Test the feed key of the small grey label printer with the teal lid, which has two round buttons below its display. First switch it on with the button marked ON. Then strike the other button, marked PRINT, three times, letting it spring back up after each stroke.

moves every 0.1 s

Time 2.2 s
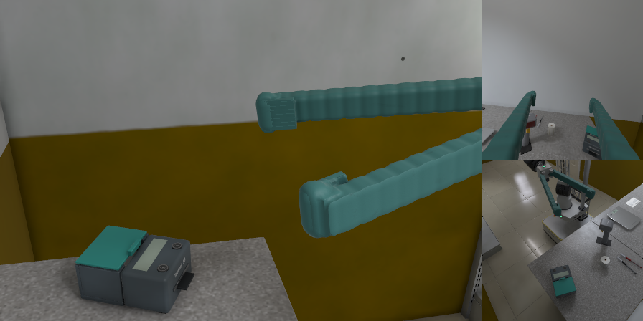C526 R508553363402515487487498599190e683477288

R500500500500500500460
R499501501502499499460
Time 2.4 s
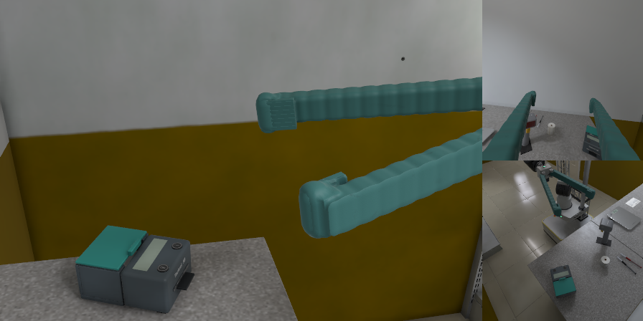C526 R508553363402515487487497599190e683477288

R497503503505497497460
R495505506509495495500
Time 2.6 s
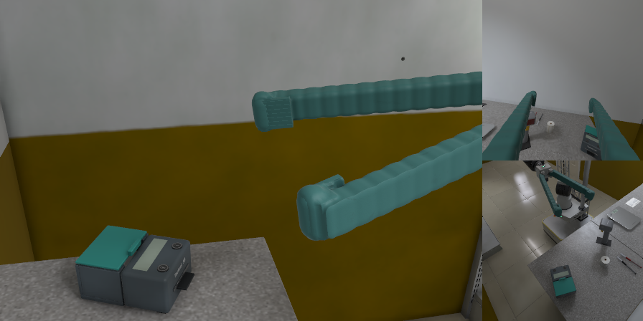C526 R508554364403518485484493598184e683477289

R494507508511493494460
R493509510513492492460
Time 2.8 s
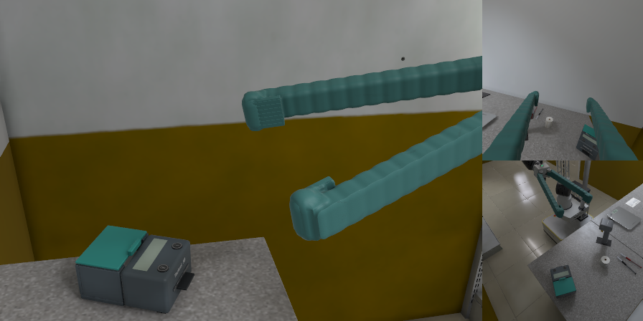C526 R506555365405524482478486596167e681477292

R492511512515492492460
R492510511516491492460
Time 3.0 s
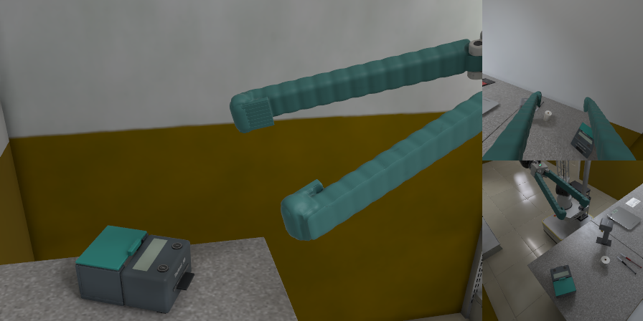C526 R504558368408532479471476593150e678477295

R491511511515491492460
R491511511515492491460
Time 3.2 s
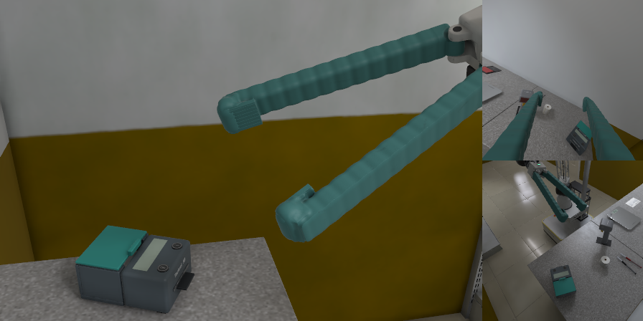C526 R503560370412541477463469587142e674478299

R491510511515492492460
R491510512515492492460
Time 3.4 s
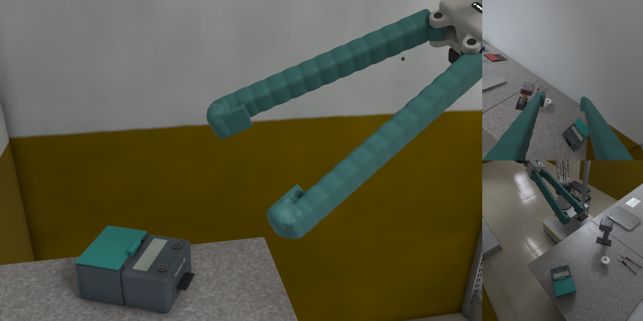C526 R501562373416548477455462581124e671478302

R491511513515492492460
R491511512516492492460
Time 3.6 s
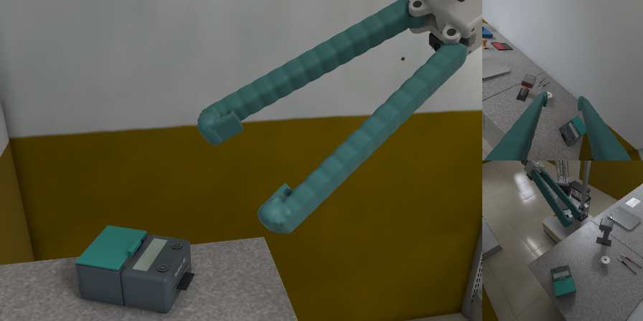C526 R499565375421556477448456573106e668479305

R491512512516492492460
R490512513516492492460
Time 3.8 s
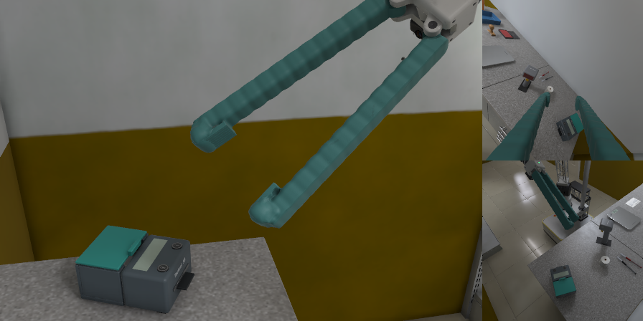C526 R497567378426563479441452564088e664480308

R489513514516493492460
R489513514516493492460
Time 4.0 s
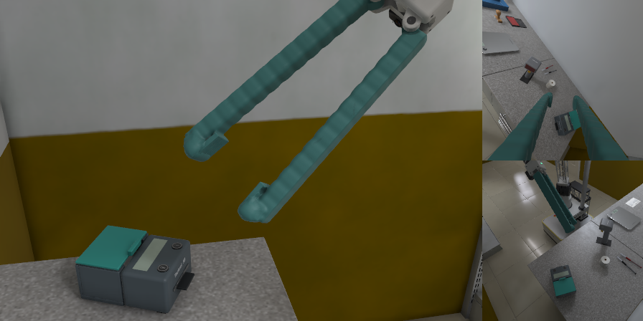C526 R494570381431570483434449555070e660481310

R489514514516493492460
R488515515515492492460
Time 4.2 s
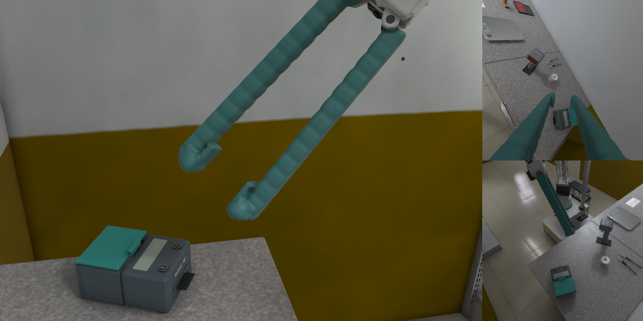C526 R492573384436576487428447545052e656482312

R488515516515492492460
R487518518516493491460
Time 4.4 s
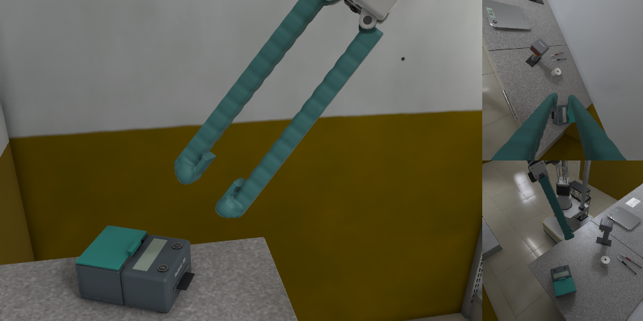C526 R489577388442581492422448535034e651483314

R486518518516493491462
R485521519516493491500
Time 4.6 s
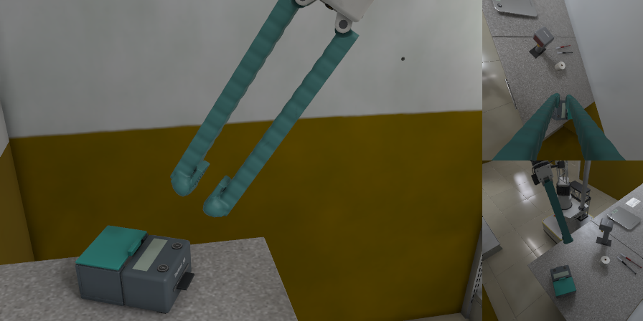C526 R486581391448585498417450525016e645485316

R484523520516493491500
R481526522515493490500
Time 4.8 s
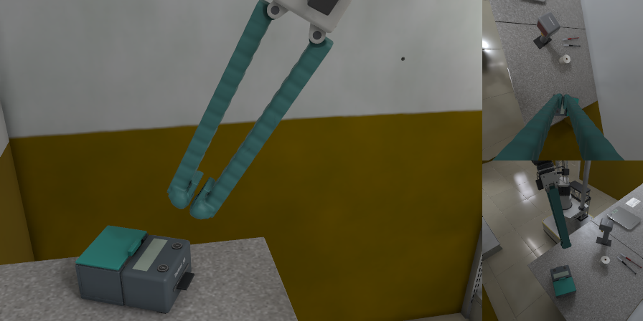C526 R483585396454589505412454514000e639487317

R479531525515494490500
R478536525513494490500
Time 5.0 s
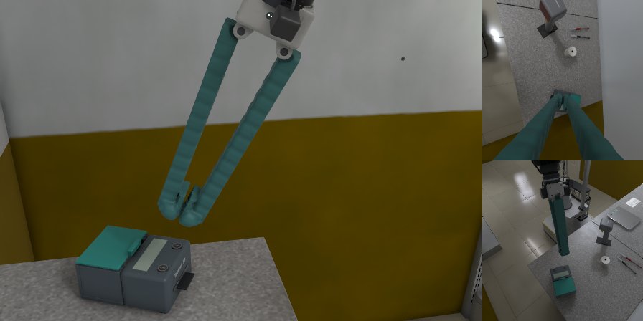C526 R478593401461591512409460506000e631490320

R480535522511495492500
R482533519507497494500
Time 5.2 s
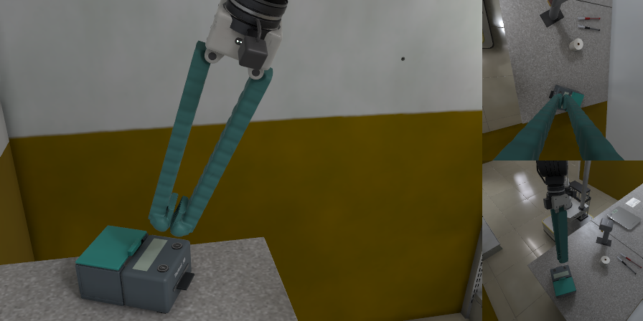C526 R474600406466593516406466500000e622494323

R486528513504499496500
R491521509503500498500
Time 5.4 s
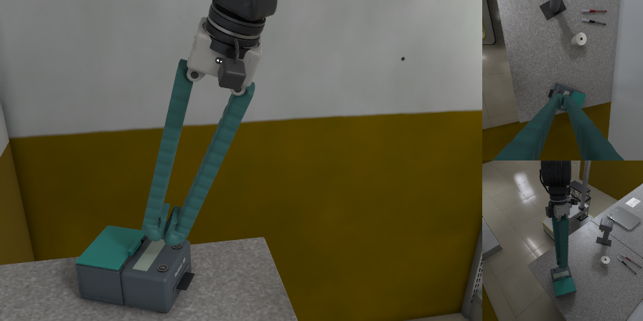C526 R471606408469593518405469499000e616497325

R495515505502500499500
R498507502
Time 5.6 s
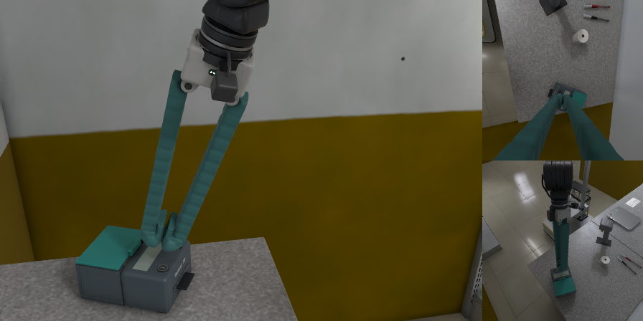C526 R470608409469593519405469499000e614498326

R499504501500500500500
hold
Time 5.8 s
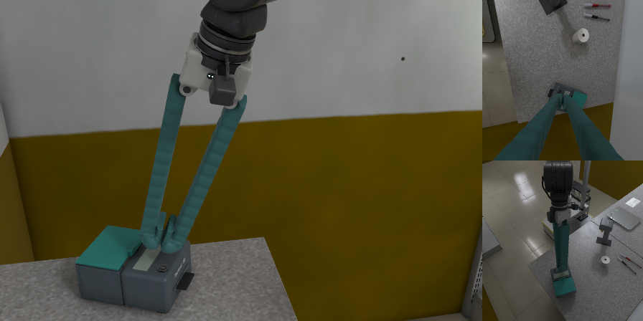C526 R470609409469593518405469499000e614498326

hold
hold
R501501498
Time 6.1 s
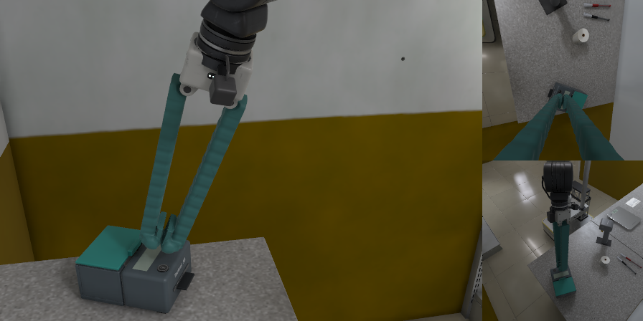C526 R470609409469593518405469499000e614498326

R501502497
R500503496
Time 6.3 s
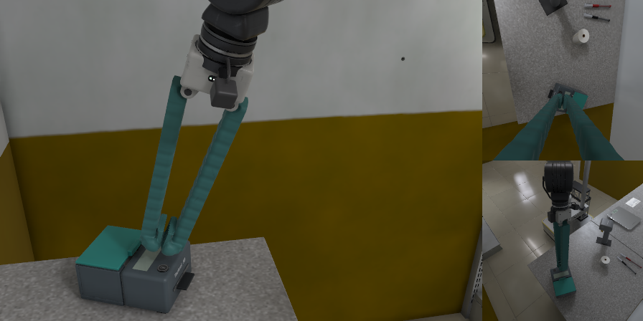C526 R470609408469593519405469499000e614498325

R500503496
R500503496
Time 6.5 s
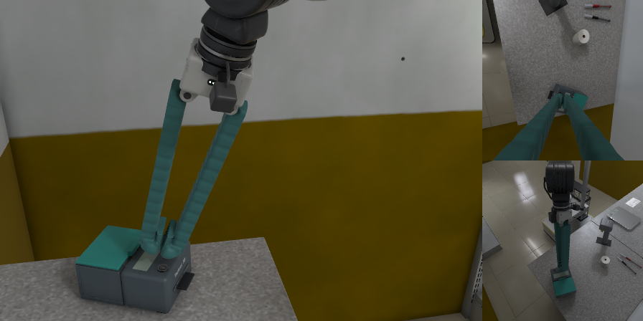C526 R470610408469593519405469499000e614498325

R500503497
R500504497
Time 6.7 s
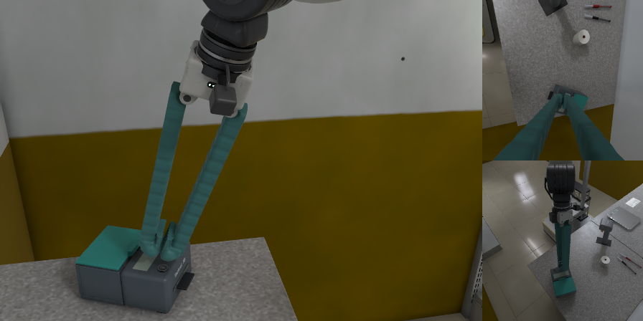C526 R470611407469593519405469499000e614498325

R500504497
R499504498
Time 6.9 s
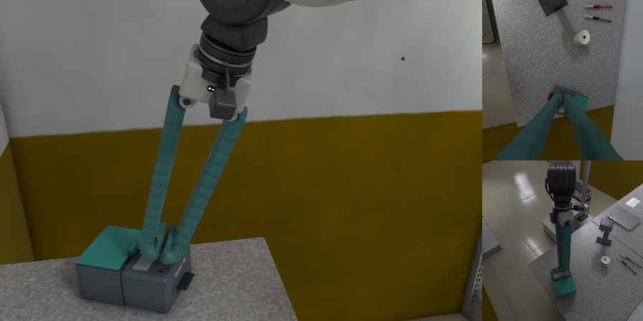C526 R470612406469593519405469499000e614498325

R499504499
R498503500
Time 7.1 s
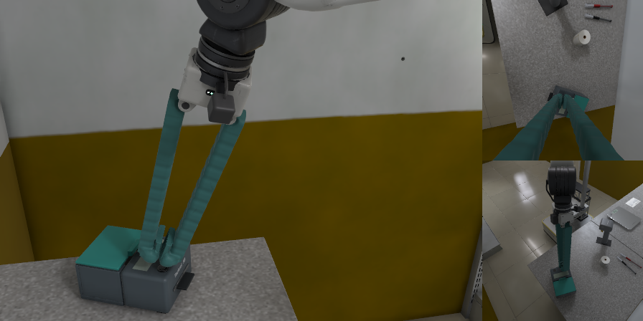C526 R470613406469593519405469499000e614498325

R498502501
R498502501
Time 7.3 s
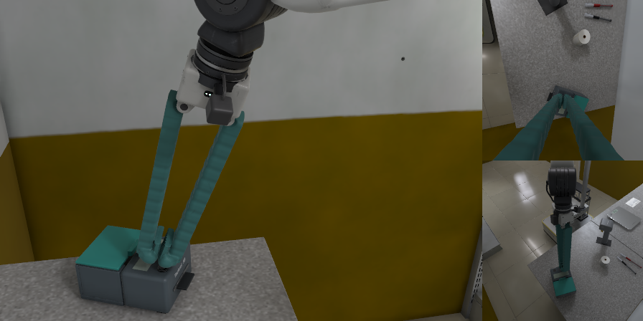C526 R469613406469593518405469499000e613498325

R499502501
R499502501
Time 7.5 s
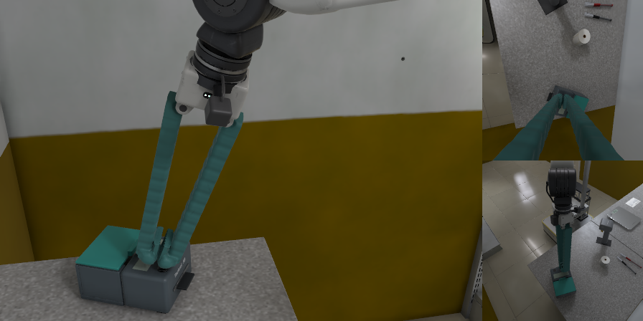C526 R469614407469593518405469499000e613498325

R498503501
R498503501
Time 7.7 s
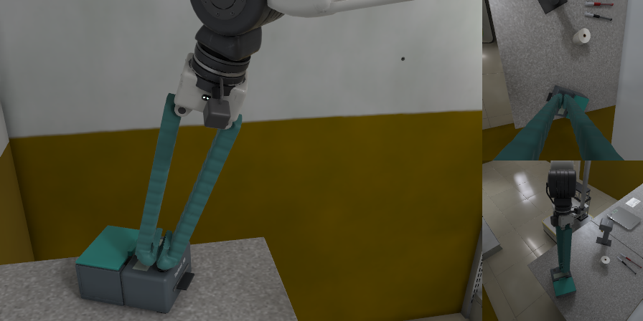C526 R468615407469593518405469499000e612499325

R498502501
R499502501
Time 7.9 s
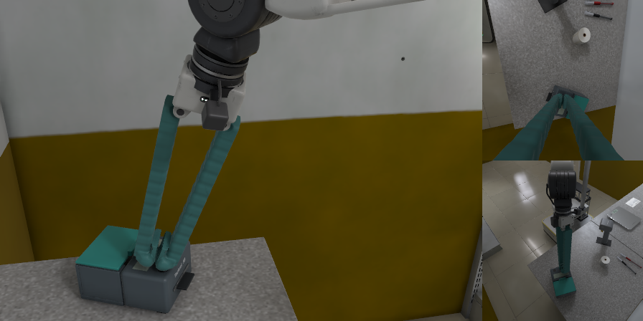C526 R468615407469593518405469499000e612499326

R499502501
R499502501
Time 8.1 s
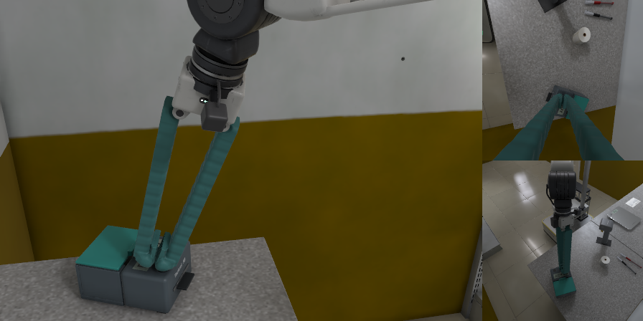C526 R468615407469593518405469499000e612499326

R498503501
R498504501
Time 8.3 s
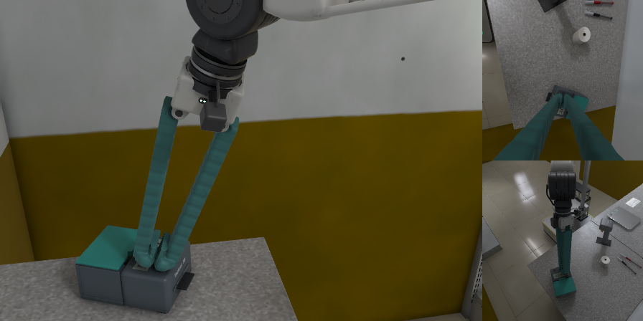C526 R468616407470593518405469499000e611499326

R500500500
hold
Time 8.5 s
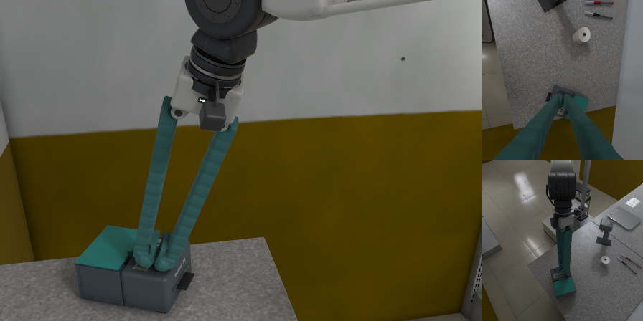C526 R468615407470594518405469499000e611499326

hold
hold
hold
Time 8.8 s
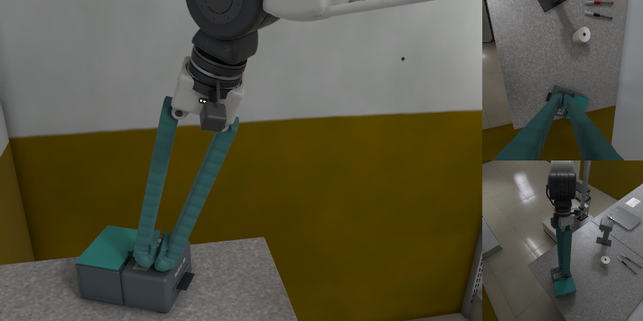C526 R468616407469593518405469499000e611499326

hold
R501500500
R503497499
R505493498
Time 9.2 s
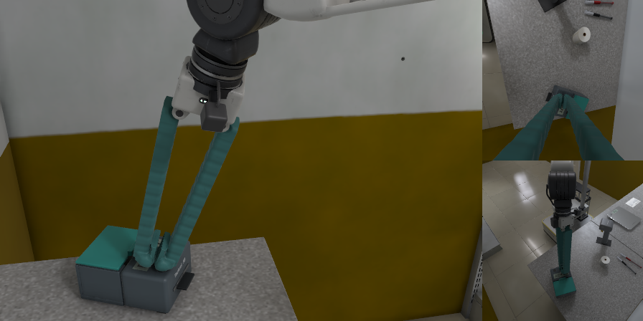C526 R468615407469593518405469499000e612499326

R504490498
R502490499
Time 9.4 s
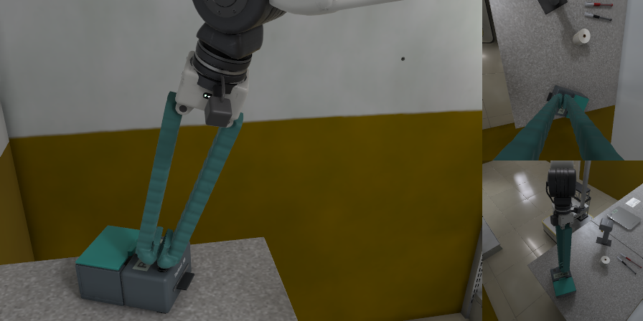C526 R469613407469593519405469499000e613498325

R501492500
R500494500
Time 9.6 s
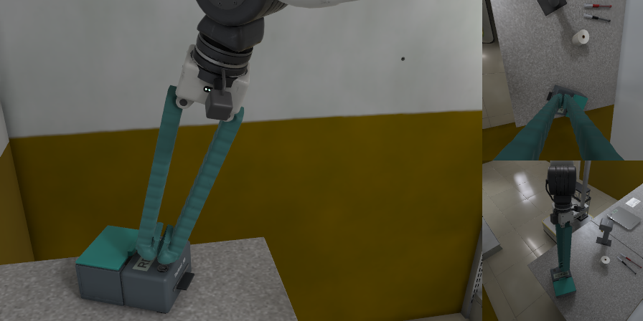C526 R469611407469593519405469499000e613498325

R500497500
hold
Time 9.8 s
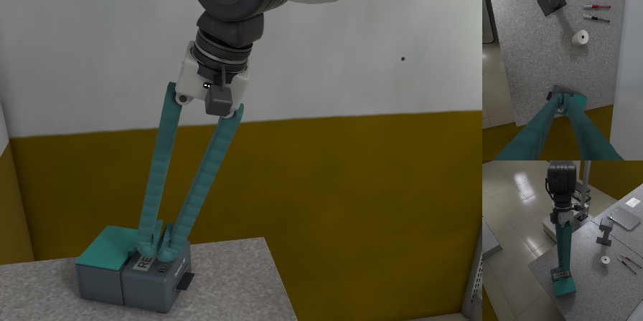C526 R469611407469593518405469499000e613498325

hold
R503499507
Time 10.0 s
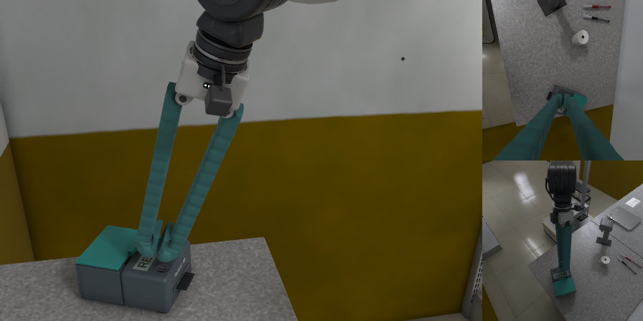C526 R469611407469593518405469499000e613498325

R505499515
R507499522
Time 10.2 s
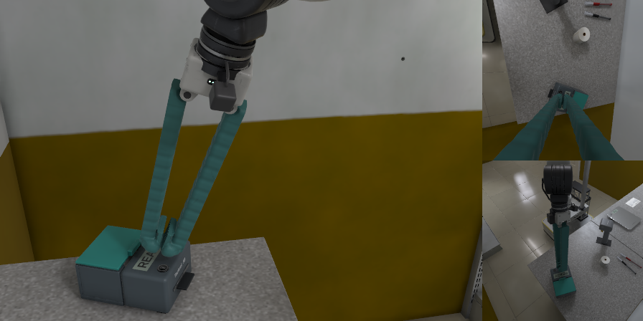C526 R470611411469593518405469498000e613498326

R508501524
R507502523
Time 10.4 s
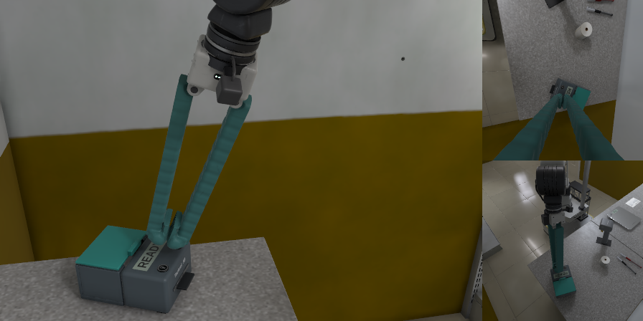C526 R472611416469593518405469499000e613499329

R505504519
R503505514
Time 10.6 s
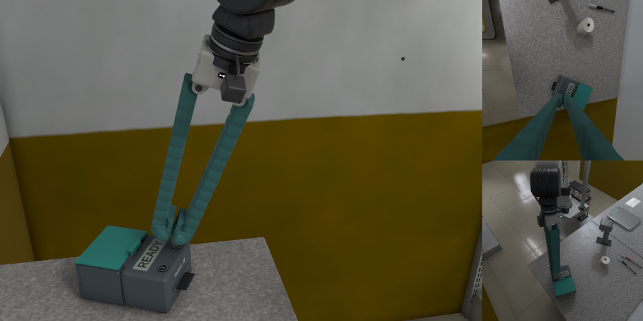C526 R473612420469593518405469499000e613500331

R501506508
R499505503
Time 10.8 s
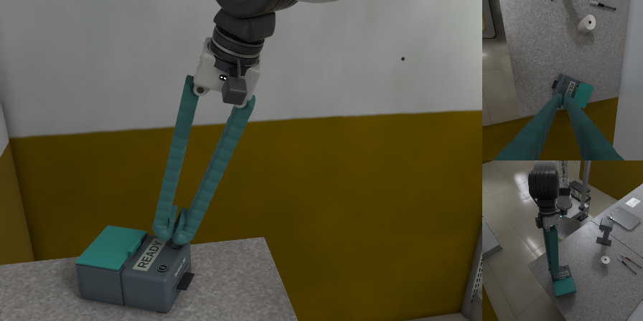C526 R473613421469593518405469499000e613500332

R498504502
R498503501
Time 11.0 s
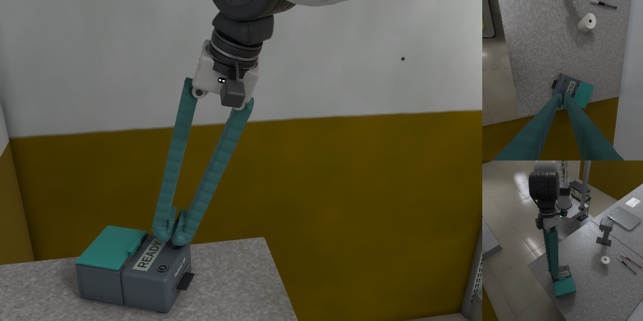C526 R472614421469593518405469499000e612501332

R498503501
R499502501
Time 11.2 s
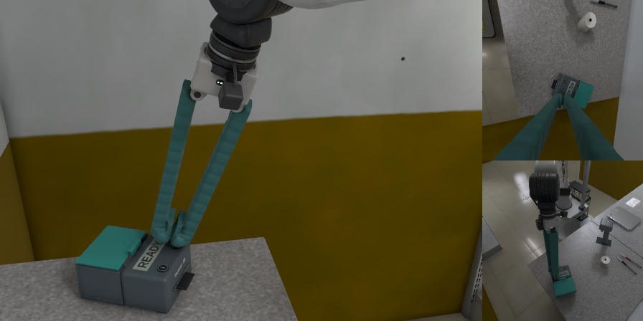C526 R472615421469593518405469499000e612501332

R499503501
R499503501
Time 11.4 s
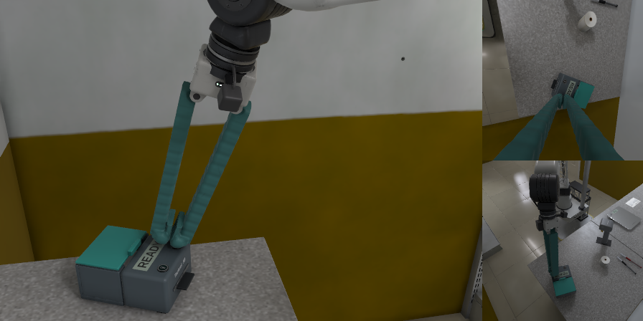C526 R472615422469593518405469499000e611501333

R498502501
R498502501
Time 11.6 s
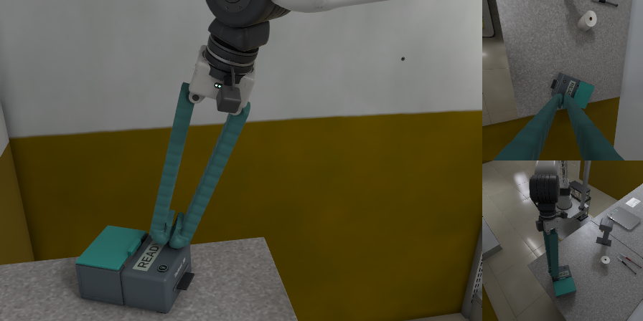C526 R471616422469593518405469499000e611502333

R498503501
R500501500
R502498499
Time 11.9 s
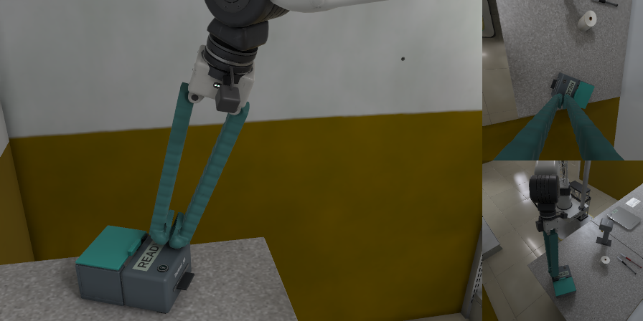C526 R471616422470594518405469499000e611502333

R504494498
R505493497
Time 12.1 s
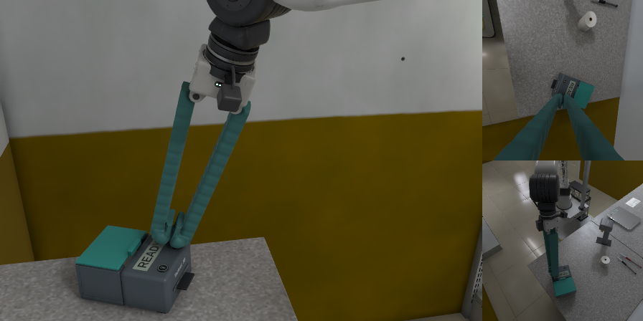C526 R472615421469593518405469499000e612501333

hold
R500500500
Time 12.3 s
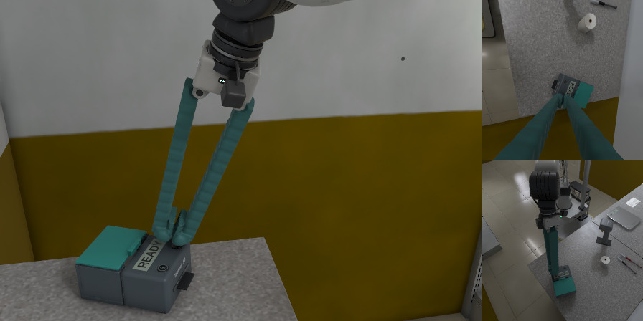C526 R473614421469593519405469499000e613500332

R498502501
R498503501
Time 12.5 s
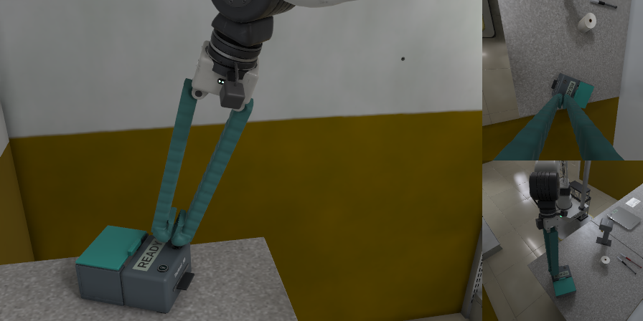C526 R472614421469593518405469499000e612501332

R499503501
R499502501
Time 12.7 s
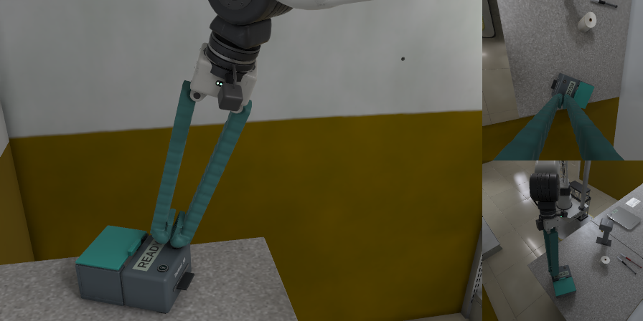C526 R472615421469593518405469499000e612501332

R499502501
R498503502
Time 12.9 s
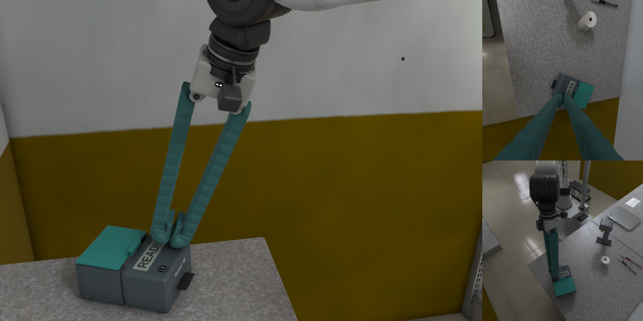C526 R472615422469593518405469499000e611501333

R498503502
R498503501
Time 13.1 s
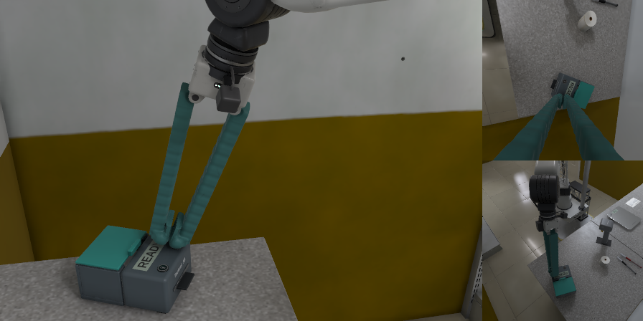C526 R471616422470593518405469499000e611502333

R500501500
R502498499
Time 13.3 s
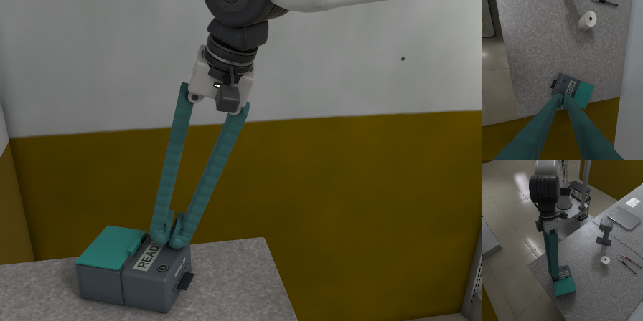C526 R471616422470594518405469499000e611502333

R504494498
R505492497
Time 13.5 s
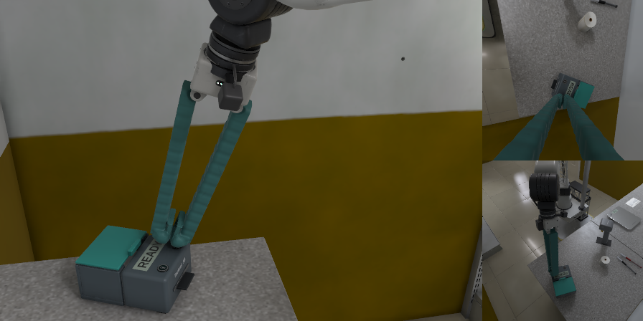C526 R472614421469593518405469499000e612501333

R503496498
R500501500
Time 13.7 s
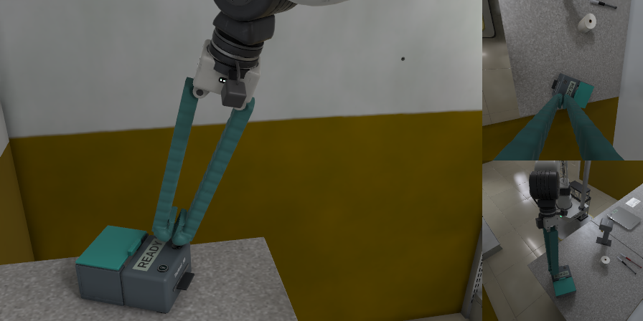C526 R473614421469593519405469499000e613500332

R498503501
R498502501
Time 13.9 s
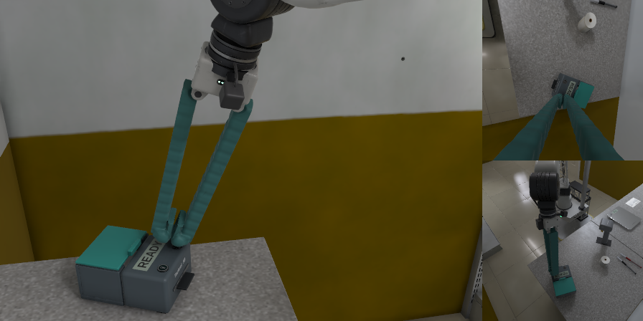C526 R472614421469593518405469499000e612501332

R498502501
R499503501
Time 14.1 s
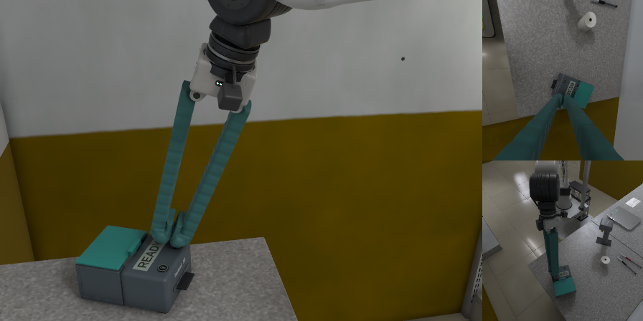C526 R472615421469593518405469499000e612501333

R499503501
R499502501
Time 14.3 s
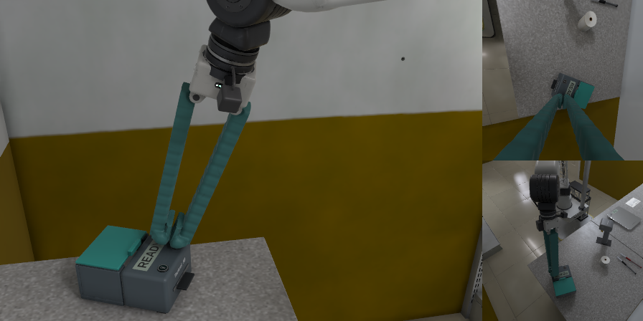C526 R472615422469593518405469499000e611501333

R498503502
R498503502
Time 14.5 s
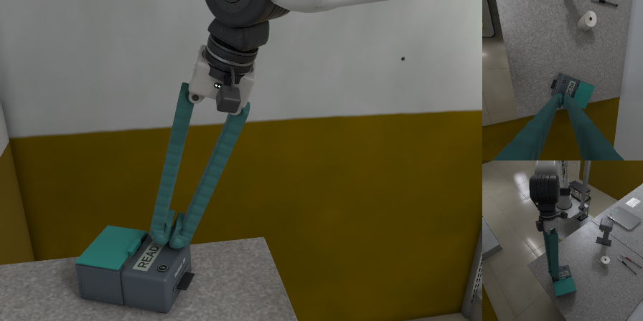C526 R471616422470593518405469499000e611502333

R500501501
R502498499
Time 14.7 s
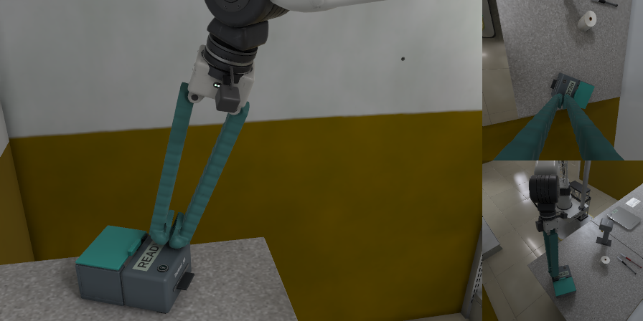C526 R471616422470594518405469499000e611502333

R504494498
R505492497
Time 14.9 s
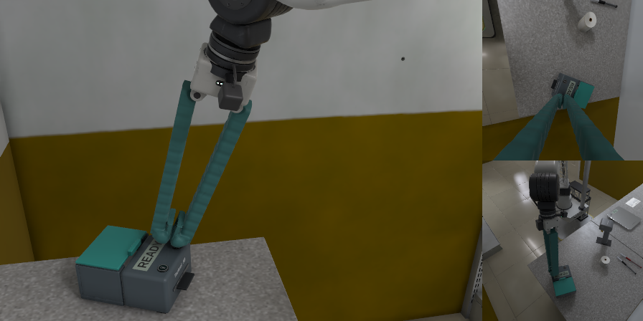C526 R472614421469593518405469499000e612501333

hold
hold
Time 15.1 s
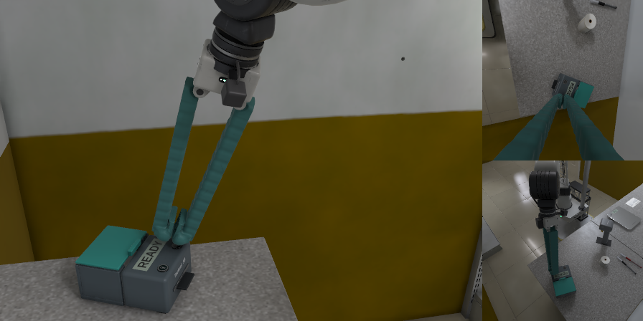C526 R473613421469593519405469499000e613500332

hold
R503491498500500500540
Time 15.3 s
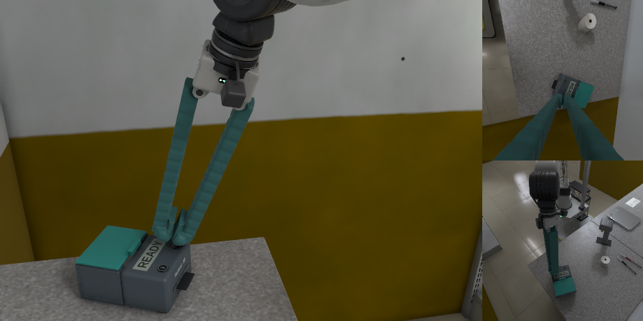C526 R473613421469593518405469499000e613500332

R507481496500500500540
R511469494500500500540
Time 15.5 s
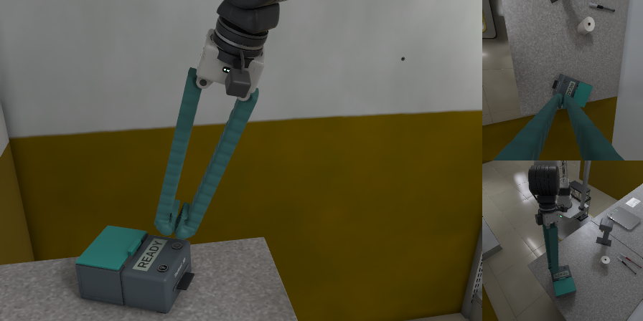C526 R475608420469593519405469499001e614499331

R512464493500500500540
R514459491500500500540
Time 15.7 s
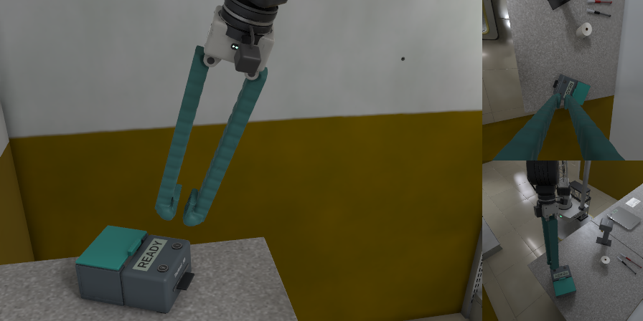C526 R477600418469593519405469498016e617497329

R515458491500500500540
R516458491499500500540
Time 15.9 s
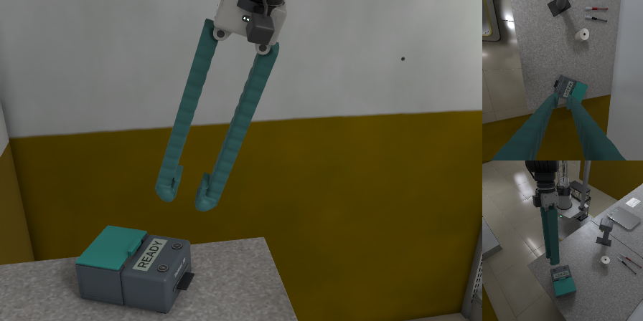C526 R480591416469593519405468498034e621495327

R517458491499500499540
R516463491500500499540
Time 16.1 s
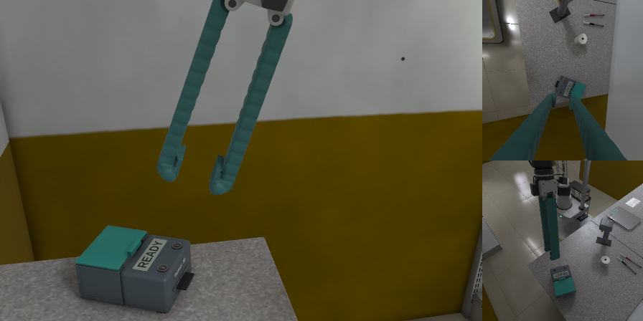C526 R484583414469593518405469499052e624494325

R514467492500500499540
R511476494500500499540
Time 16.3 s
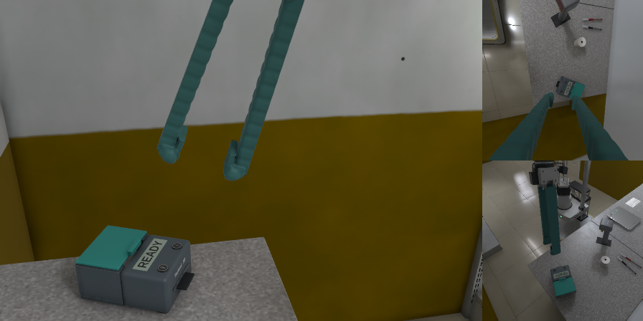C526 R487576413469593519405469498070e626492323

R506484496499500500540
R504491497499500500540
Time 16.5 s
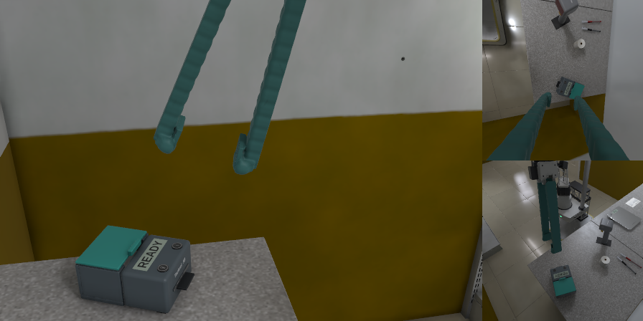C526 R488573412469593518405468499088e627492323

R502497500500500500540
R500500500500500499540
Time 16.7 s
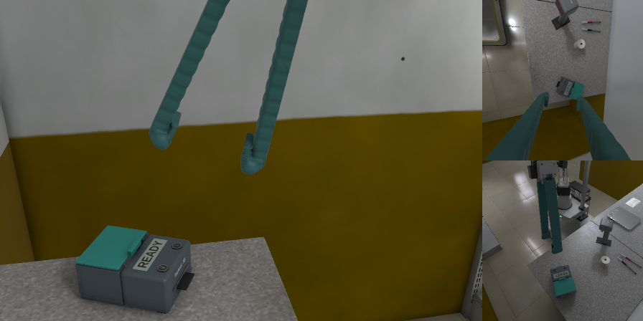C526 R488574412469593518405469499106e628492323

R500499500500500500540
R500500500500500500540
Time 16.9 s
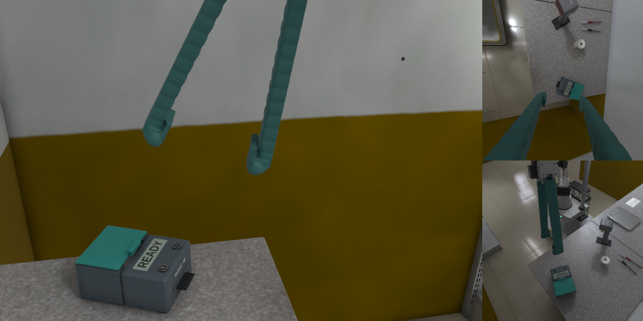C526 R488574412469593518405469499124e627492323

R501500500500500500540
R500500500500500500540
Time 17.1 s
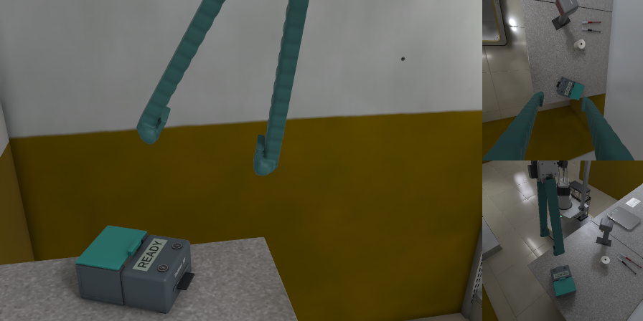C526 R488573412469593518405469499142e627492323

R500500500500500500540
R500499500500500500540
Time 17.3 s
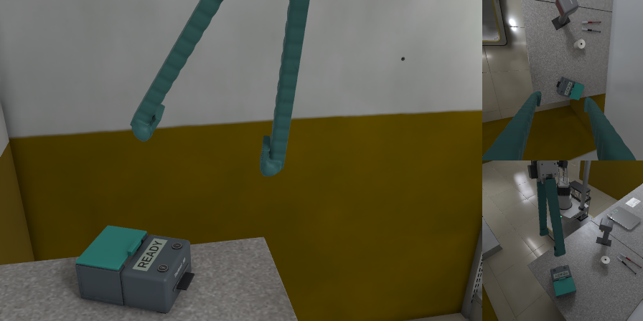C526 R488573412469593518405469499160e627492323

R500499500500500500535
hold
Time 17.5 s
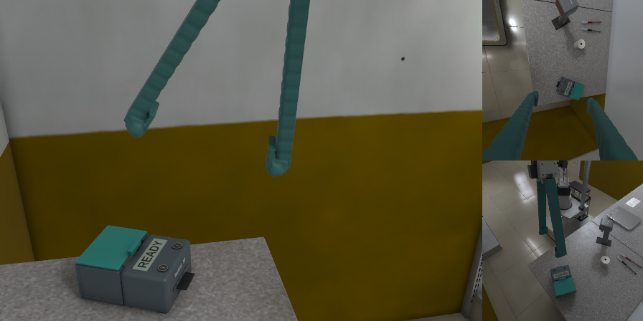C526 R488573412469593518405469499178e627492323

hold
hold
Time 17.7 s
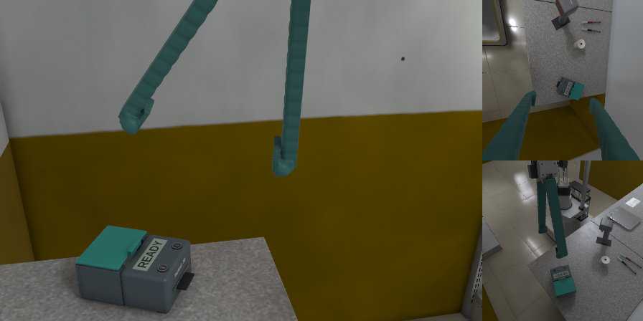C526 R488573412469593518405469499190e627492323

hold
hold
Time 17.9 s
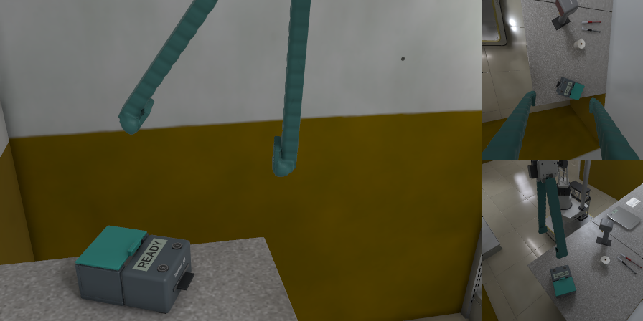C526 R488573412469593518405469499190e627492323

hold
hold
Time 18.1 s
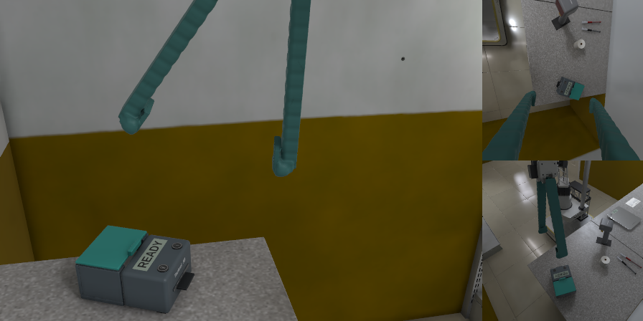C526 R488573412469593518405469499190e627492323

hold
hold
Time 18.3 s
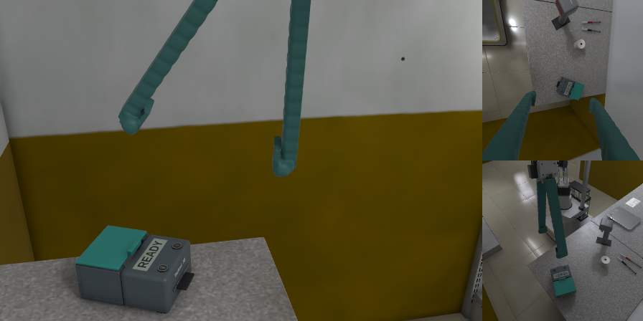C526 R488573412469593518405469499190e627492323

hold
hold
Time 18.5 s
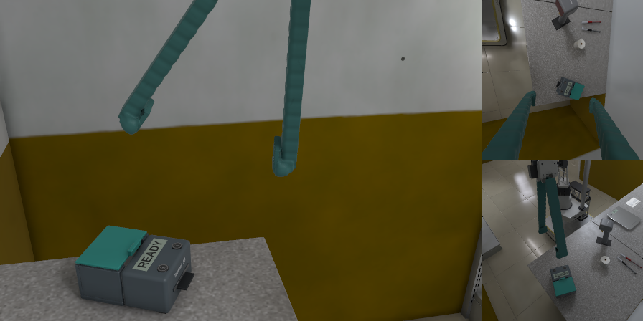C526 R488573412469593518405469499190e627492323

done
